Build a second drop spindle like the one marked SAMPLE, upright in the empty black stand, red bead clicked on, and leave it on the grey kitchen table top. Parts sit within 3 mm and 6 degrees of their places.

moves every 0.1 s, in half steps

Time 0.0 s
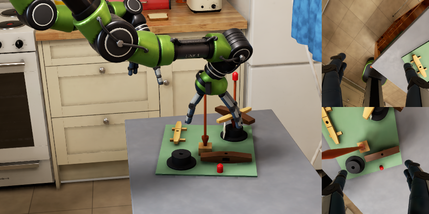C523 R534663599506600503595495470126t500425646i512574647m488574647e469588559 L484663698500600500567500426126t500575645i512426647m488426647e402594660

R497498499t500501500i500499500m500499500 L497498499t500499500i500501500m500501500
R496498500502500499500t500509500i500491500m500491500 L500498494500498500500t500491500i500509500m500509500
R494498500506502498500t500512500i500488500m500488500 L501494487498496501500t500488500i500512500m500512500
R489498500512504493500t500511500i500489500m500489500 L507490469496488501500t500489500i500511500m500511500
R486498502519506488500t500510499i500490499m500490499 L510484451494482502500t500489500i500511500m500511500
R479498502527508482500t500511500i500489500m500489500 L518478426493472503500t500489500i500511500m500511500
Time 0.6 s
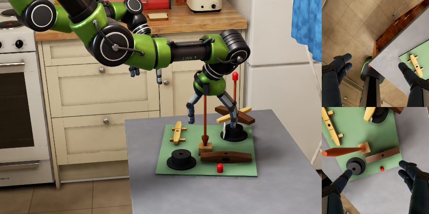C523 R533663600508599507595495469106t500438646i512561647m488561647e466590557 L484662695500600499570500428107t500563646i512439647m488439647e402595659

R475496503535508480500t500511500i500489500m500489500 L523472407491464504500t500489500i500511500m500511500
R475496502540510477500t500512500i500488500m500488500 L528468392487458505500t500489500i500511500m500511500
R475498502542512475500t500511500i500489500m500489500 L529466385487456505500t500489500i500511500m500511500
R477498503543512474500t500511500i500489500m500489500 L530466382486456508500t500489500i500511500m500511500
R477500503543512474500t500511500i500488500m500488500 L530464382485454506500t500489500i500511500m500511500
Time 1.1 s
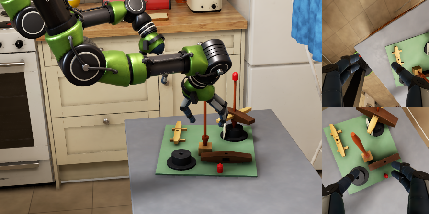C523 R529663601526591532591489459069t500456646i512542647m488542647e449599548 L490656673497600491587498452070t500544646i512457647m488457647e398598650

R480500504543512474500t500512500i500488500m500488500 L531466384485454506500t500489500i500512500m500512500
R480500504543512474500t500501500i500499500m500499500 L529464385487454505500t500488500i500512500m500512500
R480500504543512474500t500509498i500494499m500494499 L526468393487458505500t500498500i500501500m500501500
R480500504543512474500t500505500i500495500m500495500 L522472405489464504500t500491498i500507499m500507499
R481502506544512476500t500509498i500493499m500493499 L518478426491472504500t500495500i500505500m500505500
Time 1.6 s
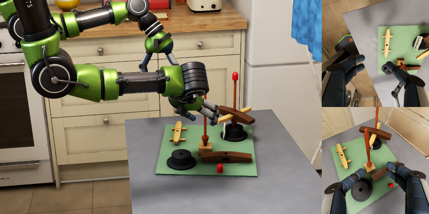C523 R526662603544572554585487449046t500469645i512532646m488532646e434603542 L496650651497598481598499480046t500532646i512468647m488468647e397599643

R483502505543512474500t500516496i500486497m500486497 L514484449494480502500t500492498i500507499m500507499
R483502507545512473500t500504499i500496499m500496499 L507490469496488501500t500484495i500513497m500513497
R482504509545512473500t500495502i500503501m500503501 Lt500496499i500504499m500504499
R484502509543514474500 Lt500505502i500498501m500498501
R485502510544514476500i500504501m500504501 Lt500509503
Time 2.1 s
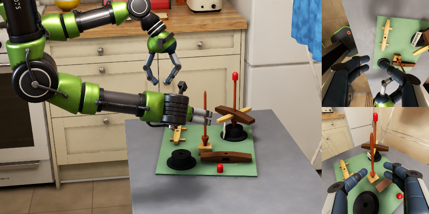C523 R523662605558546567579490439036t500473645i512526646m488526646e426603540 L498648644497598478599500489023t500519643i512479645m488479645e397599642

R487502510543514474500
R489504509543512474500
R490504508540512475500
R495504509535510480500
R496502506528510484500
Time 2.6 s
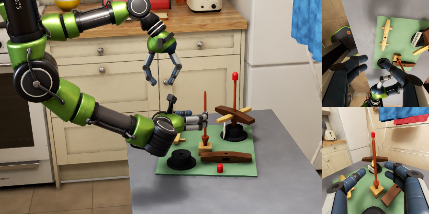C523 R522663607570512570571497430041t500470646i512529646m488529646e427603540 L498648644498597478599500489035t500527645i512475647m488475647e397599642

R498500505521506487500
hold
R498498501505502496500
hold
hold
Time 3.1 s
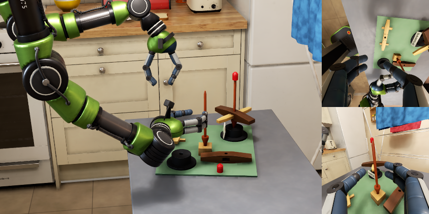C523 R522663608573502569569500427041t500470646i512529646m488529646e431603541 L498648644498597478599500489035t500527645i512475647m488475647e397599642

hold
R498498501
hold
R498496501
R496496501 L496496500
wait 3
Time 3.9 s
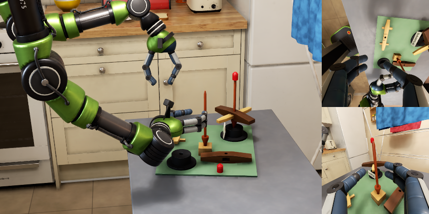C523 R522662608573502569569500427041t500470646i512529646m488529646e431603541 L498647644498597478599500489035t500527645i512475647m488475647e397599642

hold
R505500507502500499500t500505500i500495500m500495500 L498500501
R512500513
R522498521t500506500i500495500m500495500
R528498526t500506500i500495500m500495500
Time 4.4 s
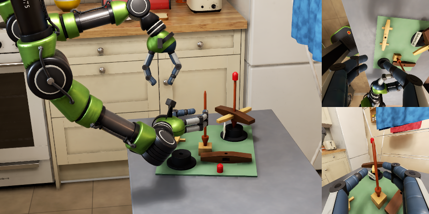C523 R524662610573501569569500427031t500476646i512524646m488524646e433603542 L498648644498597478599500489035t500527645i512475647m488475647e397599642

R528498527t500505500i500495500m500495500
R522500523t500503499i500498500m500498500
R512500514t500510497i500493498m500493498
R507498506t500504499i500498500m500498500
Rt500507498i500494499m500494499
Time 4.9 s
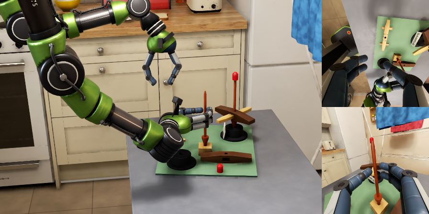C523 R528663614573501569569500427016t500484644i512518646m488518646e440602544 L498648644498597478599500489035t500527645i512475647m488475647e397599642

Rt500495502i500502501m500502501
Ri500502501m500502501
R498498501
hold
hold
Rt500506500i500495500m500495500
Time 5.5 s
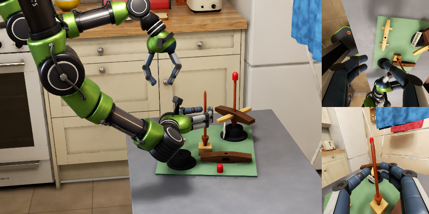C523 R528663614573502569569500427022t500480646i512519647m488519647e440602544 L498648644498597478599500489035t500527645i512475647m488475647e397599642

hold
Rt500506500i500495500m500495500
Rt500506500i500495500m500495500
Rt500506500i500495500m500495500
Rt500506500i500494500m500494500
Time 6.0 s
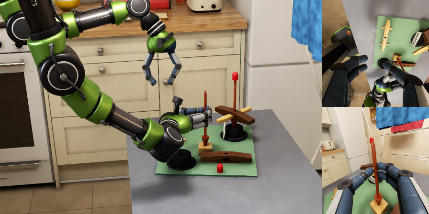C523 R528662614573501569569500427006t500489646i512512647m488512647e440602544 L498648644498597478599500489035t500527645i512475647m488475647e397599642

Rt500501500i500497500m500494500
Rt500505497i500496498m500496498
Rt500511494i500493496m500493496
Rt500515492i500490495m500491495
R497494499t500513494
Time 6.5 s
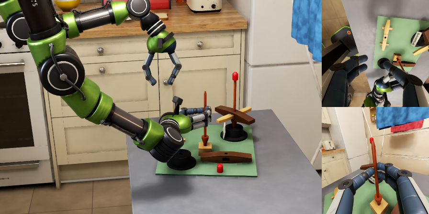C523 R528662614573502569569500427003t500490645i512511647m488510647e440602544 L498648644498597478599500489035t500527645i512475647m488475647e397599642

R497486499m500490496
R497472499
R497456499
R495448498
R491450495
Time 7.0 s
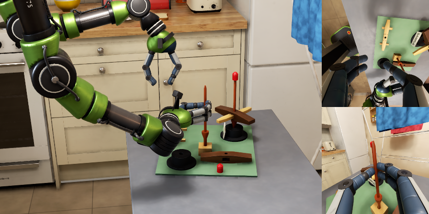C523 R528657613573502569569500427002t500491645i512511647m488511647e434603543 L498648644498597478599500489035t500527645i512475647m488475647e397599642

R480458489
R465470477
R448478461502500499500
R429486447
R422492439
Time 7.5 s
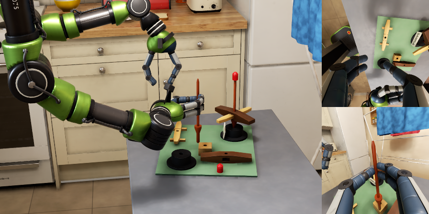C523 R521651608573502569569500427002t500491645i512511647m488511647e422604539 L498648644497597478599500489035t500527645i512475647m488475647e397599642

R425498442
R440504453
R458510470
R475510482
hold
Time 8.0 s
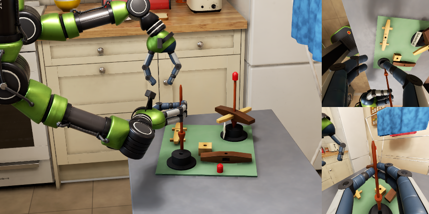C523 R510652599573501569569500427002t500491645i512511647m488511647e410603537 L498647644498597478599500489035t500527645i512475647m488475647e397599642

Rt500511496m500489495
hold
hold
hold
hold
R498504501499500498500
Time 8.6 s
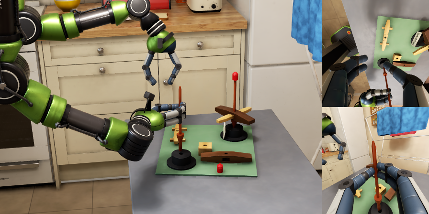C523 R509652599573501569569500427003t500491645i512511647m488510646e410603537 L498647644498597478599500489035t500527645i512475647m488475647e397599642

R498512501
R498518501
R498524501499500498500
R498528501
R498532501
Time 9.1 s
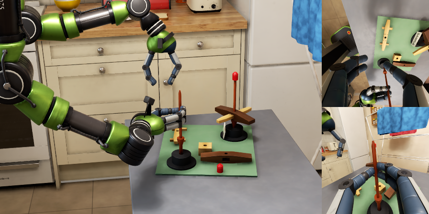C523 R509656599573501569569499427003t500491645i512511647m488510646e413603538 L498648644498597478599500489035t500527645i512475647m488475647e397599642

R498530501
R497526499
R498516501
R497508499
hold
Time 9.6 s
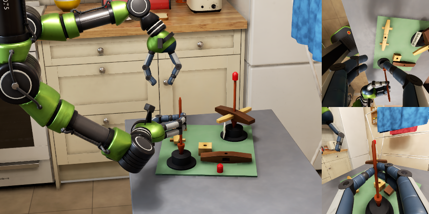C523 R509661599573500569569499427003t500491645i512511647m488510646e417603538 L498648644498597478599500489035t500527645i512475647m488475647e397599642

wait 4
R497502499
hold
hold
hold
Rt500506498i500494498m500495498
Rt500499500i500499500m500499500
Rt500499500i500502500m500502500
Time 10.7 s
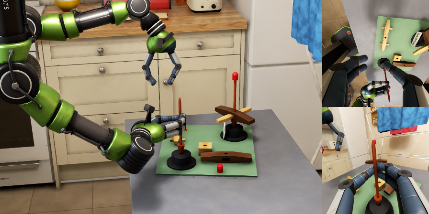C523 R509661599573500569569499427003t500490645i512511647m488511647e417603538 L498648644498597478599500489035t500527645i512475647m488475647e397599642

Rt500497500i500503500m500503500
Rt500497500i500504500m500504500
Rt500491500i500508500m500507500
Rt500484500i500515500m500515500
Rt500485500m500514500
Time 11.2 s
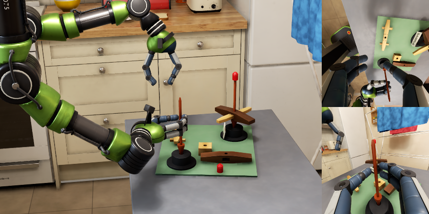C523 R509662599573501569569499427022t500480646i512520647m488519647e417603538 L498648644498597478599500489035t500527645i512475647m488475647e397599642

hold
hold
hold
hold
R494498496
R487498490
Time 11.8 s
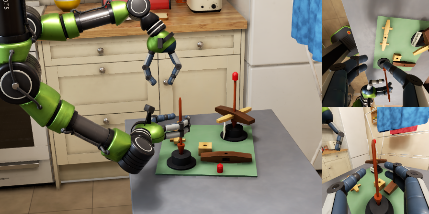C523 R509661599573501569569499427041t500470646i512528647m488529647e417603538 L498648644498597478599500489035t500527645i512475647m488475647e397599642

R477498479
R468498470499500503500
R466498464499502507500
R475494465496504517500
R487492468493506526500
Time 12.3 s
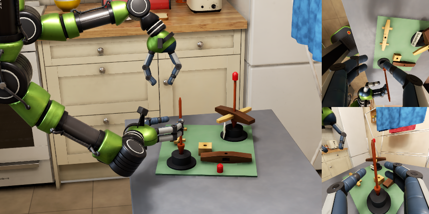C523 R504661593573504568568501427041t500470646i512528647m488529647e410603538 L498647644498597478599500489035t500527645i512475647m488475647e397599642

R499488470490510534500
R510486470488512539500
R520484470486514545500
R531482475486512546500
R539480478486512546500
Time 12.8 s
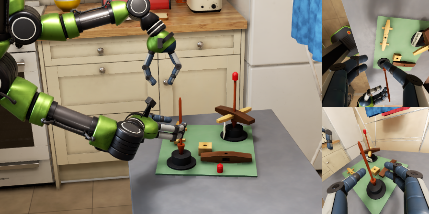C523 R506659587573530561561513422041t500470646i512528647m488529647e402601539 L498648644498597478599500489035t500527645i512475647m488475647e397599642

R543480485486514545500
R547480488484514545500
R549478493484514545500
R551478497484514545500
R550478501484514545500
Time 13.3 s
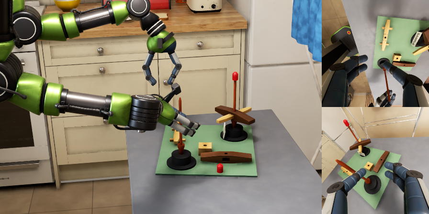C523 R515657585565556552549521415041t500470646i512528647m488529647e406602538 L498648644498597478599500489035t500527645i512475647m488475647e397599642

R551480503484514545500
R550480506484514545500
R549480508484514545500
R548480511484514545500
R546480512484514547500
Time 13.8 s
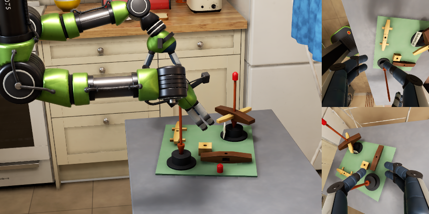C523 R526653586546581537532524408041t500470646i512528647m488529647e420604539 L498648644498597478599500489035t500527645i512475647m488475647e397599642

R543480515484514547500
R540482514484514545500
R539482517484512545500
R538484515482514546500
R536484516482514546500
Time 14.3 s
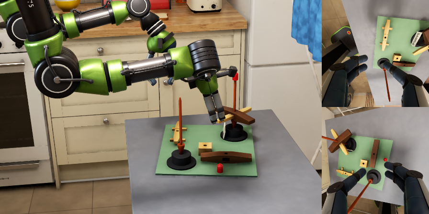C523 R533651588523594525517522404041t500470646i512528647m488529647e441602542 L498648644498597478599500489035t500527645i512475647m488475647e397599642

R535486516482514546500
R534486514484514545500
R532488515483514543500
R532488515483514543500
R531490513483514543500
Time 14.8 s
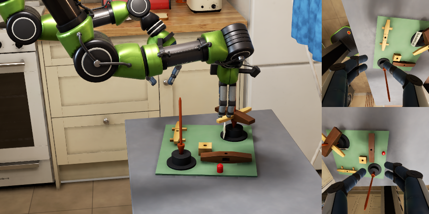C523 R540649591493599513502513401041t500470646i512528647m488529647e462594548 L498648644498598478599500489035t500527645i512475647m488475647e397599642

R530490511484514541500
R525492509486512536500
R518494508490510528500
R510494504493506520500
R505494502494504513500
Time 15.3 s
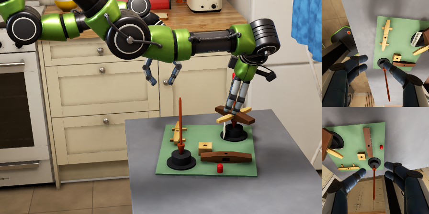C523 R546648593467594505491502400041t500470646i512528647m488529647e479583553 L498648644498597478599500489035t500527645i512475647m488475647e397599641

hold
hold
hold
hold
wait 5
B503500500
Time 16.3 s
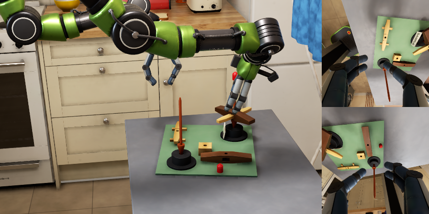C523 R546647593464593504490500401041t500470646i512528647m488529647e481581553 L498648644498597478599500489035t500527645i512475647m488475647e397599641

B513500500
B525500500
B532500500
B530500500
B520500500
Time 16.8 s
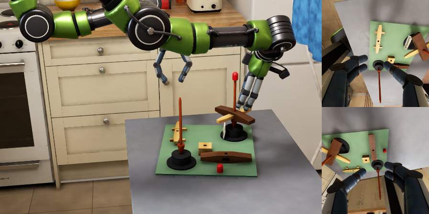C523 R557648598464593503490500401041t500470646i512528647m488529647e491581559 L508648650497597478599500489035t500527645i512475647m488475647e407599647

hold
hold
R479486491
hold
hold
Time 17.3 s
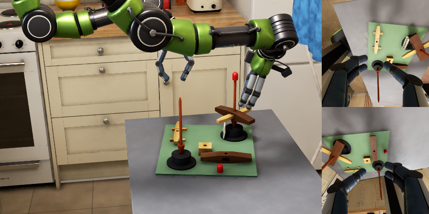C523 R556646598465593504490500401041t500470646i512528647m488529647e492582559 L508647649498598478599499489035t500527645i512474647m488475647e408599647

hold
hold
hold
hold
hold
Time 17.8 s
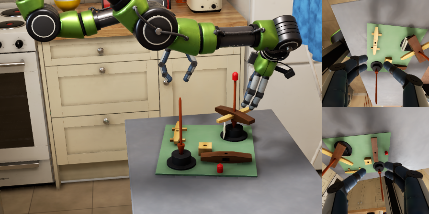C523 R558647600464593503490500401041t500470646i512528647m488529647e493581560 L510648651497597478599500489035t500527645i512475647m488475647e408599648

hold
hold
hold
R501502502 L501502502
R498510501e503508501 L498510501e503510501
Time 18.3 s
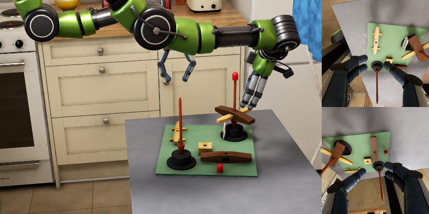C523 R558647599464593504490500401041t500470646i512528647m488529647e493581560 L510648650497597478599500489035t500527645i512474647m488475647e408599648

R496522500e503524501 L496522500e503526501
R495538498e503542501 L495540498e503542501
R496554500e505548502 L496554500e503552501
R497564499e507550501 L498566501e503554501
R498564501e507550501 L498564501e503554501
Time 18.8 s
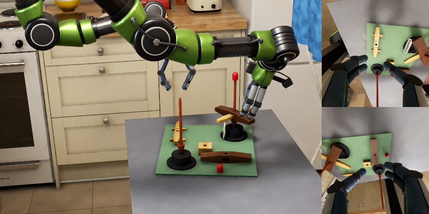C523 R557656599464593504490500401041t500470646i512528647m488529647e493589560 L509656650497597478599500489035t500527645i512474647m488475647e408607648

R498558501e505550502 L498560501e503554501
R498554501e503552501 L498554501e503554501
R496554500e505552502 L497556499e503554501
R496552500e503552501 L497552499e504554500
R496554500e505552502 L497554499e504554500
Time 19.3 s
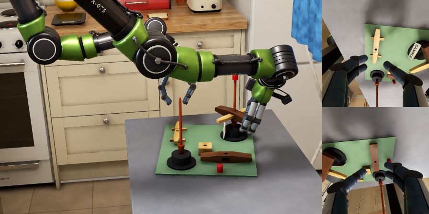C523 R558668599464593504490500401041t500470646i512528647m488529647e493600560 L509668650498597478599500489035t500527645i512475647m488475647e408618648

R498554501e505552502 L498554501e503554501
R498552501e505552502 L498554501e503556501
R498552501e504552500 L498554501e503556501
R498548501e503554501 L498550501e503556501
R496542500e500556500 L496542501e504556500
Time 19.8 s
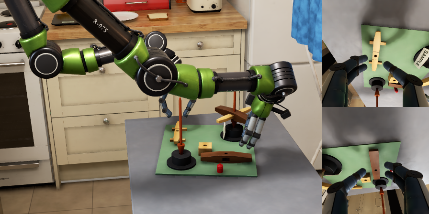C523 R558679599464593504490500401041t500470646i512528647m488529647e493611560 L509679650498597478599500489035t500527645i512475647m488475647e408629648

R496528500e501542502 L496528501e504542500
L498514501
R498504501
hold
hold
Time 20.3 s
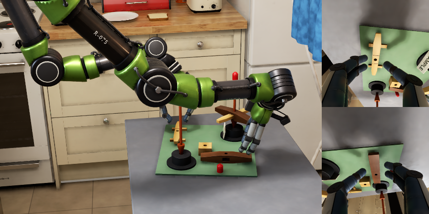C523 R558683599464593504490500401041t500470646i512528647m488529647e492617559 L509683650498597478599500489035t500527645i512475647m488475647e408635648

hold
hold
R498508501
R496518501
R490532502
R486540502
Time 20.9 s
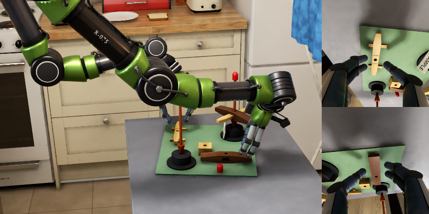C523 R557685599464593504490500401041t500470646i512528647m488529647e493616560 L509683650498597478599500489035t500527645i512475647m488475647e408635648

R484538502
R486532502
R489520500
hold
R496502500
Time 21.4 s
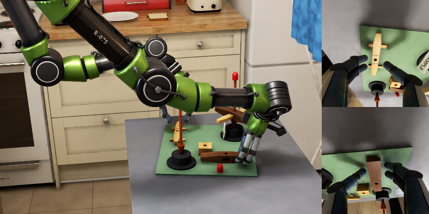C523 R555692600464593504490500401041t500470646i512528647m488529647e492617560 L509683650498597478599500489035t500527645i512475647m488475647e408635648

hold
hold
Rt500512501i500491501m500492501
Rt500513500i500489500m500490500
Rt500514500i500489500m500489500
Rt500515498i500488498m500488499
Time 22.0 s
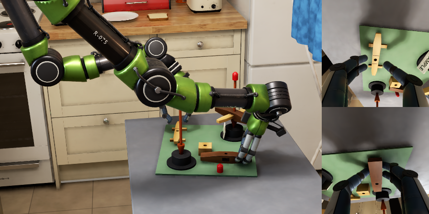C523 R555692600464593504490500401025t500480647i512522648m488521647e492617560 L509683650498597478599500489035t500527645i512475647m488475647e408635648

Rt500516497i500486497m500488498
Rt500517496m500487497
hold
hold
hold
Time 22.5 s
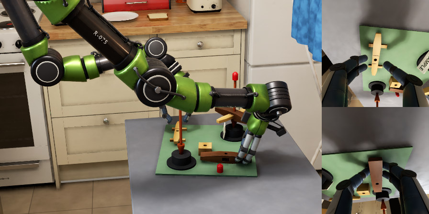C523 R555691600464593504490500401023t500482648i512521649m488521649e492617560 L509683650498597478599500489035t500527645i512475647m488475647e408635648

R500492500 L497504499
R502482499 L498508501
R506470500 L498512501
R506458500 L498512501
R497444503498504501500 L498510501
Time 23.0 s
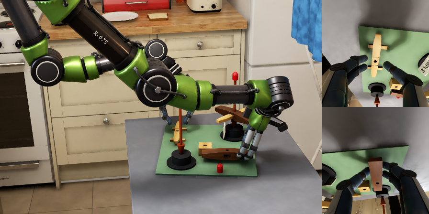C523 R556688599464593504490500401023t500482649i512521649m488521649e492617560 L510685650497597478599500489035t500527645i512475647m488475647e408635648

R484432509496506500500
R460420518493512499500
R441410524492514497500
R421404523491520493500
R413406520491522489500
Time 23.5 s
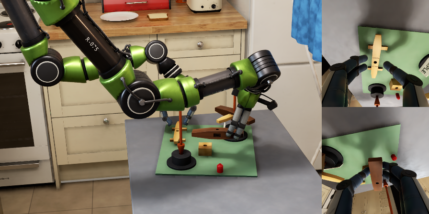C523 R548671603467594502480495402023t500482649i512521649m488521649e482624559 L510686650497597478599500489035t500527645i512475647m488475647e408635648

R416416512490524487500
R428430508492522486500
R446448505494518490500
R462466502497512493500
R479480502
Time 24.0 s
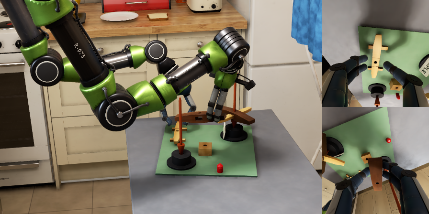C523 R536659604476597502467494406023t500482649i512521649m488521649e467632558 L509686650498597478599500489035t500527645i512475647m488475647e408635648

hold
hold
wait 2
L499504498
L499512496
L500522494500498500500
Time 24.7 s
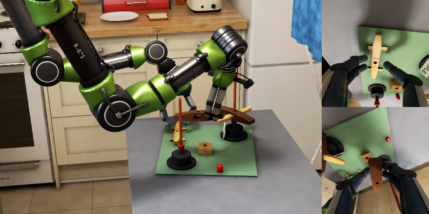C523 R535658605476597502467493406023t500482649i512521649m488521649e467632558 L510687650497597478599500489035t500527645i512475647m488475647e408635648

L500528494
L499530492
L498526494
hold
hold
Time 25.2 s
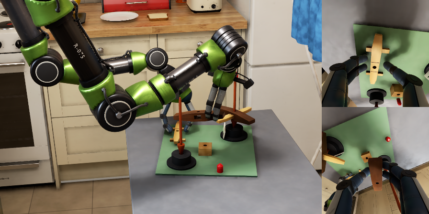C523 R535658605476597502467493406023t500482649i512521649m488521649e467632558 L510692649497597478600500490035t500527645i512474647m488475647e408635647

hold
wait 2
Lt500492500i500509500m500509500
Lt500498500i500502500m500502500
Lt500490497i500508498m500508498
Lt500495500i500506500m500506500
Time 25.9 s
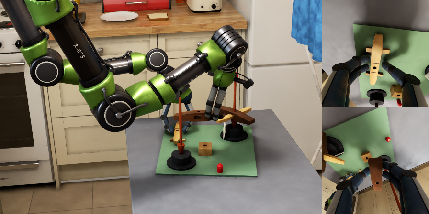C523 R535658605476597502467493406023t500482649i512521649m488521649e467632558 L510692649498597478600500490026t500522645i512479646m488479646e408635647

Lt500497500i500505500m500505500
Lt500498502i500503501m500503501
Lt500496499i500503499m500503499
Lt500486494i500510496m500510496
Lt500480489i500515493m500515493
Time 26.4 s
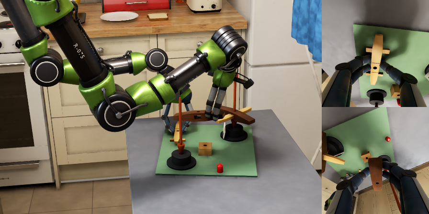C523 R535658605476597502467493406023t500482649i512521649m488521649e467632558 L510692649498597478600500490016t500517645i512484646m488484646e408635647

Lt500483492i500514494m500514494
L498494501t500482493i500516494m500516494
R498498501 L499486503t500481492i500518493m500518493
R499498503501498502500 L500474504499502498500t500480491
R499498503503498503500 L500462506
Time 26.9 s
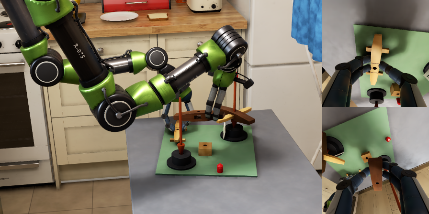C523 R535658605476597502467493406023t500482649i512521649m488521649e467632558 L510691649498597478600500490014t500515644i512484646m488484646e408635647

L510452503497508497500
L525442497496512495500
L545432484494518491500
L566422471492520490500t500481492
R500498500 L579418462492520490500
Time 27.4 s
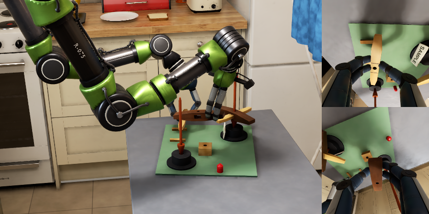C523 R535658605475597503468494406023t500482649i512521649m488521649e467632558 L515681648499597476598496483014t500515644i512484646m488484646e414633649

L587418454492520490500
L582424452492518490500
L570434450493516492500
L549448455493512494500
L528464463496508495500
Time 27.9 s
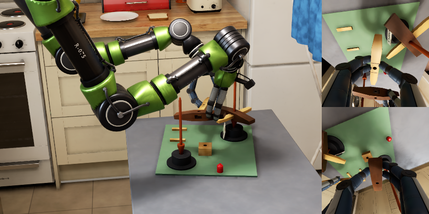C523 R536658605475597503468494406023t500482649i512521649m488521649e467632558 L532665638501595470595489470014t500516644i512485646m488484646e429625649

L511478474496506495500t500482492i500516493m500516493
hold
hold
hold
hold
hold
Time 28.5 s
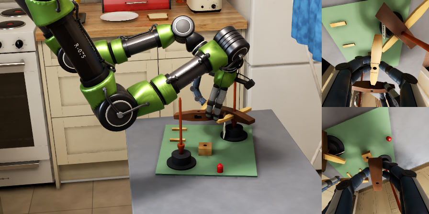C523 R536658605475597503468494406023t500482649i512521649m488521649e467632558 L534662635503595468594487468014t500516644i512485646m488484646e431625648

L497500499501500502500
L496500495501500504500
L497500493504502505500
L496498489504502505500
L495498487504502505500
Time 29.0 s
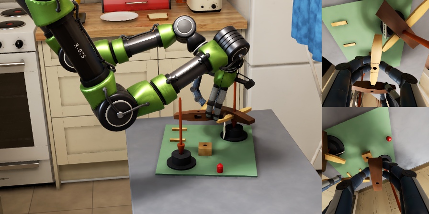C523 R536658605475597503468494406023t500482649i512521649m488521649e467632558 L534663634500595470594490467014t500516644i512485646m488484646e432624648

L493498481502502506500
L490498476
L486496471
L484496465
L482496462
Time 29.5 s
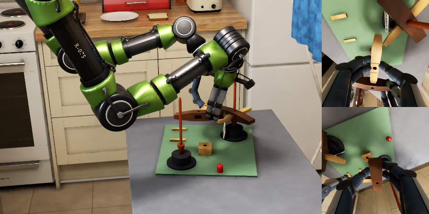C523 R536658605475597503468494406023t500482649i512521649m488521649e467632558 L532662628497596471594492466014t500516644i512485646m488484646e431624646

L483496464
L487496468
hold
L494498490
hold
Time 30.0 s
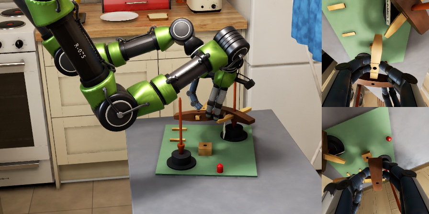C523 R536658605475597503468494406023t500482649i512521649m488521649e467632558 L530662623498596471594492466014t500516644i512485646m488484646e430625644

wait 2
Lt500486494i500513495m500513495
Lt500495499i500504499m500505499
Lt500501500i500499500m500499500
Lt500502500i500498500m500498500
Lt500503500i500497500m500497500
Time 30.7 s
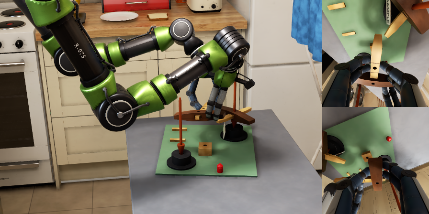C523 R536658605475597503468494406023t500482649i512521649m488521649e467632558 L530662623497596471594492466019t500518644i512482646m488482646e430626643

L498498501t500504500i500496500m500496500
Lt500507500i500494500m500493500
Lt500505501i500494500
Lt500504501
hold
hold
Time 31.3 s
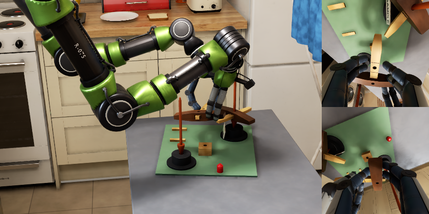C523 R536658605475597503468494406023t500482649i512521649m488521649e467632558 L530662623497596471594492466033t500525645i512475646m488475646e430625644

L499498509t500501500
L502500521
L508502542
L514504561
L519504579499500498500
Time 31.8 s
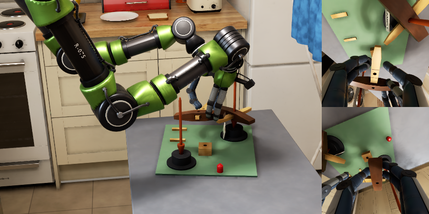C523 R536658605475597503468494406023t500482649i512521649m488521649e467632558 L532663630497596471594492466034t500526645i512475646m488475646e431625645

L517504586
L506504579
L492504566
L479504539
L473502513
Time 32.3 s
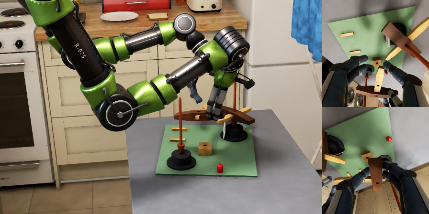C523 R536658605475597503468494406023t500482649i512521649m488521649e467632558 L533664643498595470594491466034t500526645i512475646m488475646e432623651

L472500485
L475498469
L478496457
L481496454
L481496454
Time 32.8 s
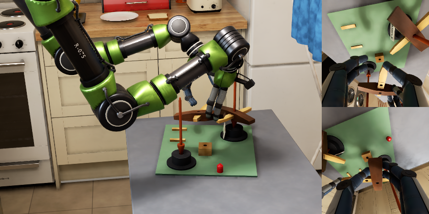C523 R536658605475597503468494406023t500482649i512521649m488521649e467632558 L528664638498595470594491466034t500526645i512475646m488475646e428626649

L482494455
L485496463
L487496473
L491498484
hold
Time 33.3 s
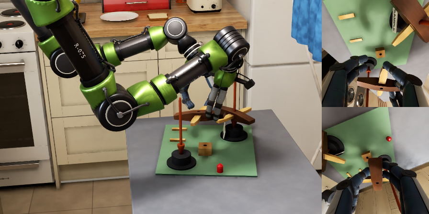C523 R536658605475597503468494406023t500482649i512522649m488521649e467632558 L526663630498596470594491466034t500526645i512475646m488475646e425628646

hold
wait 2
R496488500 L501498508
R493476499501500502500 L502500516
R493450499503502503500 L505498528
R494428496506506504500 L502496536
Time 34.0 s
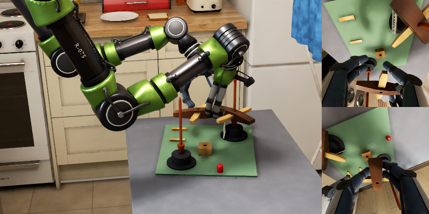C523 R535655605474597504468495406023t500482649i512522649m488521649e468631558 L526663632498595470594491466034t500526645i512475646m488475646e426627647

R488410492507510508500 L492486544
R478402483511512511500 L477476550
R460406471511512511500 L459464560
R446420461511512511500 L447454567
R438448458508510510500 L443452566
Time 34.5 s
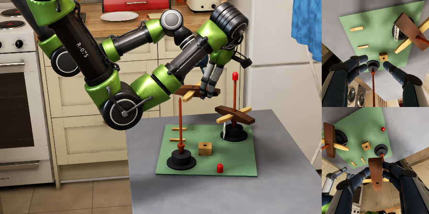C523 R530637601469594512461499408023t500482649i512521649m488521649e470631557 L522658643498595470594491466034t500526645i512475646m488475646e424628650

R439474462507508508500 L448456558
R454500471505506507500 L460466544
R468512480 L473476528
R483514490 L484486515
R491508495501500502500
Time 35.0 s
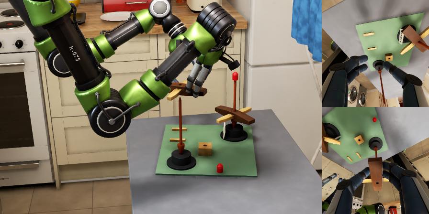C523 R522636596467593517457501410023t500482649i512521649m488521649e464634553 L514652652499595470594491466034t500526645i512475646m488475646e420630653

hold
L496498501
hold
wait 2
R498504501
R498512501
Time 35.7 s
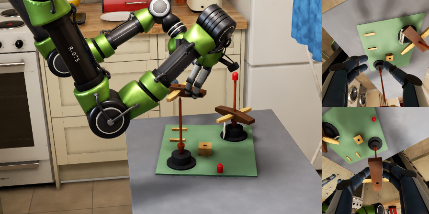C523 R521636595466592517457501410023t500482649i512521649m488521649e464634553 L514652652498595470594491466034t500526645i512475646m488475646e420630653

R498520501
R498524501
R498526501
R496528500
R496530500
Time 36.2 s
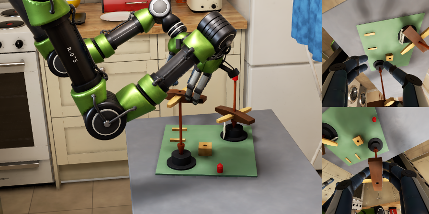C523 R522641596466592517457501410023t500482649i512521649m488521649e461635552 L514652652498595470594491466034t500526645i512475646m488475646e420630653

R497534499
R498546501501500497500
R498562501
R498576501
R497584499
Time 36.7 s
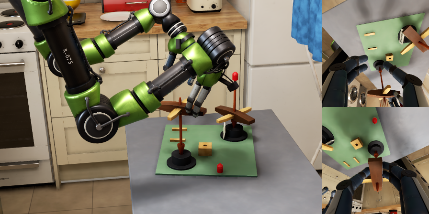C523 R522652596467593518457502410023t500482649i512521649m488521649e456636551 L514652652498595470594491466034t500526645i512475646m488475646e420630653

R497590499
R497590499
R497588499
R497580499
R497562499
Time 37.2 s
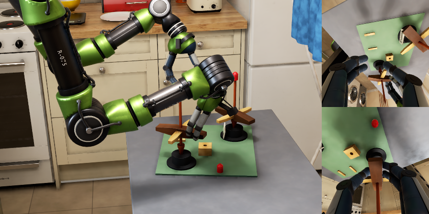C523 R522670596466593518457501410023t500482649i512521649m488521649e451637549 L514652652498595470594491466034t500526645i512475646m488475646e420630653

R497542499
R498522501
hold
hold
hold
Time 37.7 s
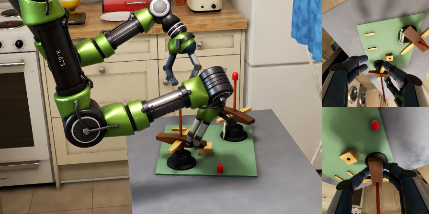C523 R522676596467593518457502410023t500482649i512521649m488521649e449638549 L514652652498595470594491466034t500526645i512475646m488475646e420630653

hold
Rt500508497i500493498m500493498
Rt500499500i500499500m500499500
R503492497t500498500i500502500m500502500
R507484495t500498500i500503500m500503500
R516470491t500497500i500504500m500504500
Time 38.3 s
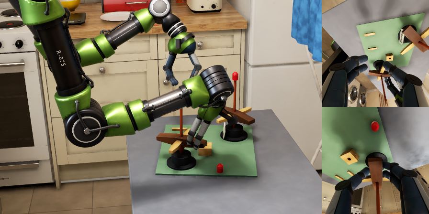C523 R522674595467593518457502410028t500479649i512524649m488523649e450638549 L514652652498595470594491466034t500526645i512475646m488475646e420630653

R522462489t500492498i500506499m500506499
R526464485496500495500t500488497i500510498m500510498
R530474479493498488500t500492497i500505498m500506498
R539494474487498479500t500497499i500501499m500502499
R546514469485498474500t500500499m500498499
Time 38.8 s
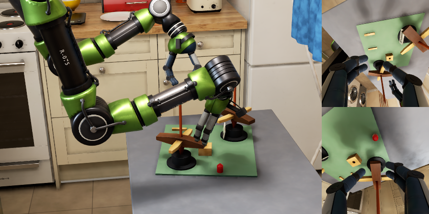C523 R529670591473595514458501409045t500469646i512531647m488531647e454637550 L514652652498595470594491466034t500526645i512475646m488475646e420630653

R548538470483498468500t500501500
R547556472481498464500
R535564480484498465500t500501500
R523560488485498469500
R512546493488500477500
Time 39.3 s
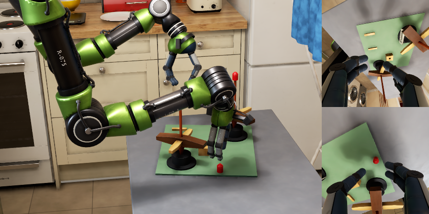C523 R538681587495600502459500409043t500470646i512530647m488529646e451637549 L514652652498595470594491466034t500526645i512475646m488475646e420630653

R503534497491500484500
hold
R498508501
hold
hold
hold
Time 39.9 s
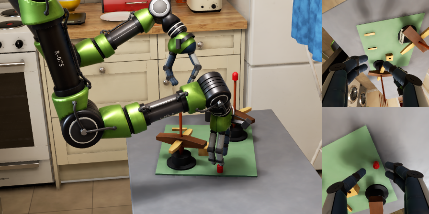C523 R538684586500600499459499409043t500470646i512530647m488529646e448638549 L514652652498595470594491466034t500526645i512475646m488475646e420630653

R497506499t500505499i500495499m500496500
R497516499502500499500t500506499i500494499
R497528499t500505500i500494500m500495500
R498536501t500504500i500495500m500496500
R498536501t500504500i500496500m500496500
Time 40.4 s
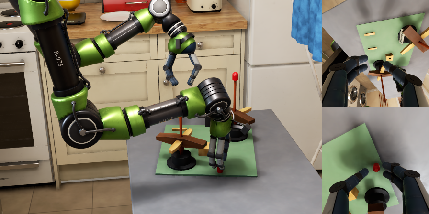C523 R538689586500600500459500409030t500476645i512523647m488524646e447638549 L514652652498595470594491466034t500526645i512475646m488475646e420630653

R498530501499500498500t500501500i500499500m500499500
R498518501t500506499i500495499m500496499
Rt500501500i500498500m500497500
Rt500505499i500495499m500496499
R497500499t500499501i500500501m500499501
hold
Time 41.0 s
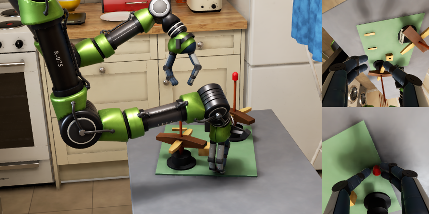C523 R538692586500600500459500409021t500481645i512518646m488520646e447638549 L514652652498595470594491466034t500526645i512475646m488475646e420630653

hold
Ri500501500
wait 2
Rt500505500i500494500m500494500
hold
Rt500506500m500494500
Rt500506500i500494500m500494500
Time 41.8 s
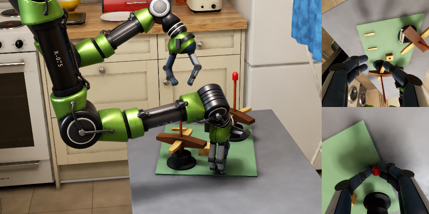C523 R538692586500600500459500409012t500485646i512514647m488514647e447638549 L514652652498595470594491466034t500526645i512475646m488475646e420630653

Rt500506500i500494500m500494500
Rt500503500i500494500m500494500
Rt500505498i500496498m500496498
Rt500515493i500490495m500489495
Rt500523487i500484491m500483491
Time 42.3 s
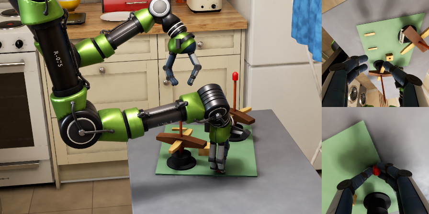C523 R538692586500600500459500409005t500488645i512511647m488511647e447638549 L514652652498595470594491466034t500526645i512475646m488475646e420630653

R498498501t500524487i500482491m500482491
R498494501i500481491m500482491
R498484501t500521489i500480491m500481491
R497468499
R496446500
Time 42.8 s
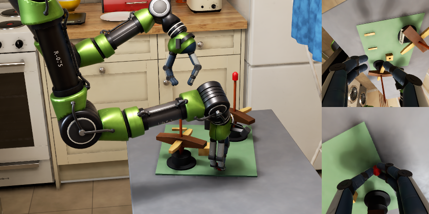C523 R538690586500600500459500409004t500490644i512511646m488511647e447638549 L514652652498595470594491466034t500526645i512475646m488475646e420630653

R489422500500498500500
R480400504
R470384510501498502500
R461376516
R453374521
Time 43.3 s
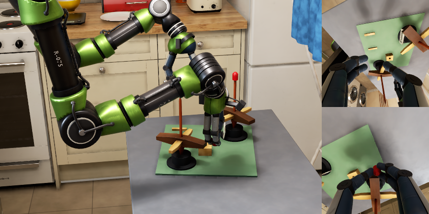C523 R534669588500600500460500409004t500490644i512511646m488511647e447638549 L514652652498595470594491466034t500526645i512475646m488475646e420630653

R446376526
R440380528
R434382533
R432390536
R431402537
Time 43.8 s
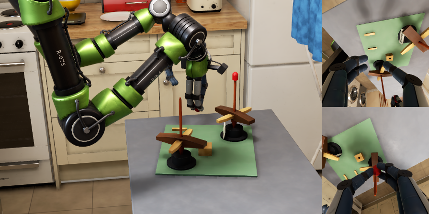C523 R522645594500600500460500409004t500490644i512511646m488511647e448638551 L514652652498595470594491466034t500526645i512475646m488475646e420630653

R434422535
R442446532
R455470527500500500500
R468492522
R479502513
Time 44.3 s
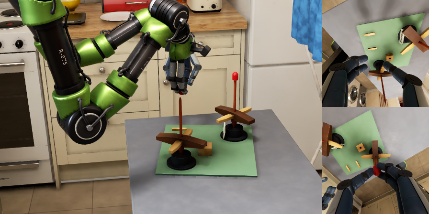C523 R512637600500600500460500409004t500490644i512511646m488511647e448638553 L514652652498595470594491466034t500526645i512475646m488475646e420630653

R488504507
hold
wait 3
R498500501
R498502501498500501500
R498502501494500502500
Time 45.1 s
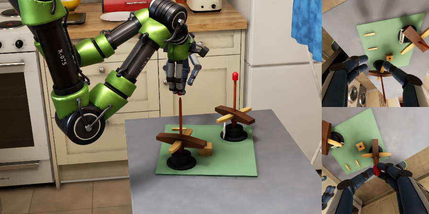C523 R511638601500600500460500409004t500490644i512511646m488511647e447638553 L514652652498595470594491466034t500526645i512475646m488475646e420630653

R498504501493500503500
R499504503491500504500
R499504503491500504500
R497504503491500504500
R497504503491500504500
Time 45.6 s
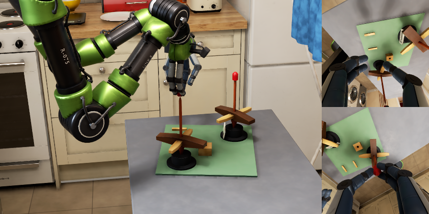C523 R511639601497600493460493409004t500490644i512511646m488511647e449637554 L514652652498595470594491466034t500526645i512475646m488475646e420630653

R497506503491502504500
R497508503491500504500
R498514501
R498520501496500501500
R497526499
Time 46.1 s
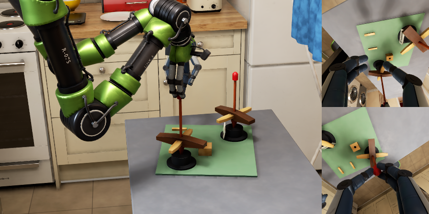C523 R511641602495599489460488409004t500490644i512511646m488511647e450637556 L514652652498595470594491466034t500526645i512475646m488475646e420630653

R497528499
R497526499
R497524499
R497522499t500520490i500480490m500480490
R499526498
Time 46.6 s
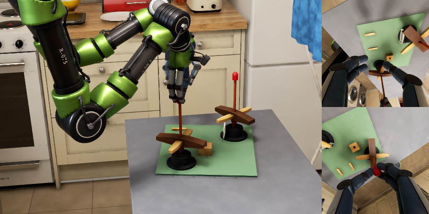C523 R511645602495599489460488409004t500490644i512511646m488511646e447637554 L514651652498595470594491466034t500526645i512475646m488475646e420630653

hold
R499518498t500522489i500482492m500482492
R499506496
R497498497
R497492497
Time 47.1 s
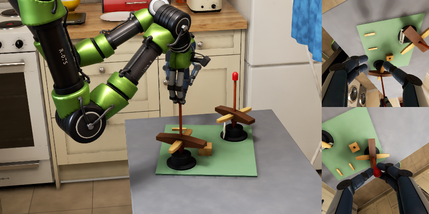C523 R511645602495599488460487409004t500489644i512511646m488510646e447638554 L514652652498595470594491466034t500526645i512475646m488475646e420630653

R497486499
R497486499
hold
hold
R497496499
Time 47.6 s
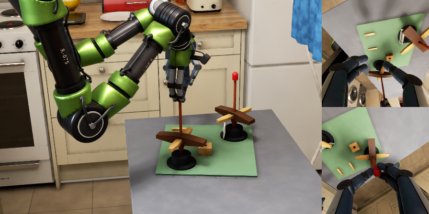C523 R511644601495599489460487409004t500489644i512511646m488511646e448637555 L514652652498595470594491466034t500526645i512475646m488475646e420630653

hold
hold
R497502499
R497504499
R497506499
R497506499
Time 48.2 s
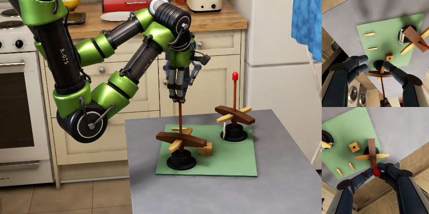C523 R511645601495599489460487409004t500490644i512511646m488511646e448638554 L514652652498595470594491466034t500526645i512475646m488475646e420630653

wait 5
Rt500511495i500490496m500490496
Rt500501500i500499500m500499500
Rt500499500i500501500m500501500
Rt500498500i500503500m500503500
Rt500497499i500504499m500504499
Rt500492500i500508500m500509500
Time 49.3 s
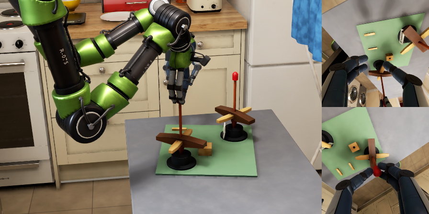C523 R511645601495599489460487409011t500486645i512514646m488514647e447638554 L514652652498595470594491466034t500526645i512475646m488475646e420630653

Rt500484500i500515500m500516500
Rt500487500i500512500m500513500
Rt500492500m500508500
Rm500502500
R498494501
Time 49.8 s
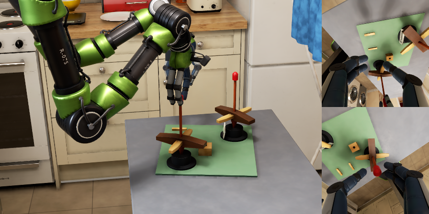C523 R511645601495599489460487409039t500472645i512528646m488528646e447638554 L514652652498595470594491466034t500526645i512475646m488475646e420630653

R498484501
R498472501
R499462498502500499500
R499462496507498497500
R501468493515498494500
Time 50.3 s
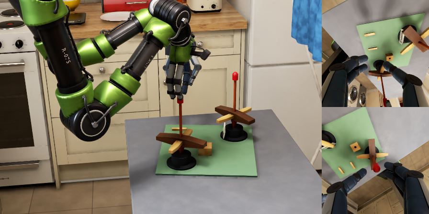C523 R511640601495599490460489409039t500472645i512528646m488528647e450637556 L514652652498595470594491466034t500526645i512475646m488475646e420630653

R505476485522496489500
R512484476531494485500
R518490465537494481500
R524496454543494478500
R530504445545494478500
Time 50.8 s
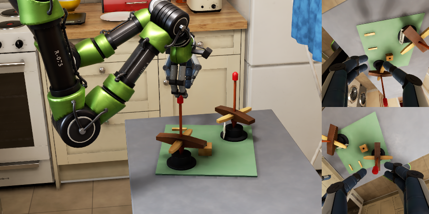C523 R514637597506599511463512408039t500471645i512528646m488528647e443638549 L514652652498595470594491466034t500526645i512475646m488475646e420630653

R534512441545494478500
R536520438543494478500
R536526438543494478500
R532528440541494479500
R527528444538496482500
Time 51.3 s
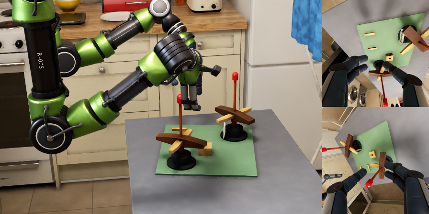C523 R522641585518589541472545415039t500471645i512528646m488528647e430639545 L514652652498595470594491466034t500526645i512475646m488475646e420630653

R522522452531498485500
R516516464522498489500
R508510477512498493500
hold
hold
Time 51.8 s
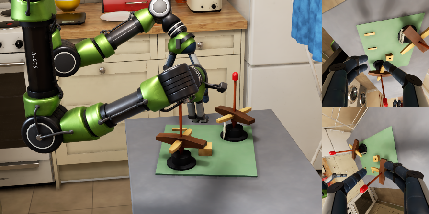C523 R526644579524580555477559423039t500471645i512528646m488528647e428639546 L514652652498595470594491466034t500526645i512475646m488475646e420630653

R497500499
hold
hold
hold
hold
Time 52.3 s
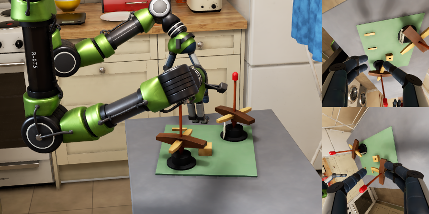C523 R525644579524580554477559423039t500471645i512528646m488528647e428639546 L514652652498595470594491466034t500526645i512475646m488475646e420630653

hold
hold
hold
hold
hold
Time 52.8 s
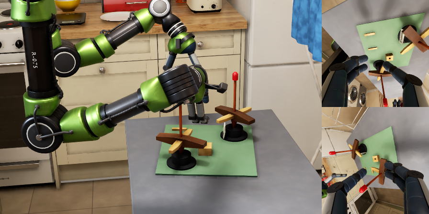C523 R526644579524580554477559423039t500471645i512528646m488528647e428639546 L514652652498595470594491466034t500526645i512475646m488475646e420630653

done
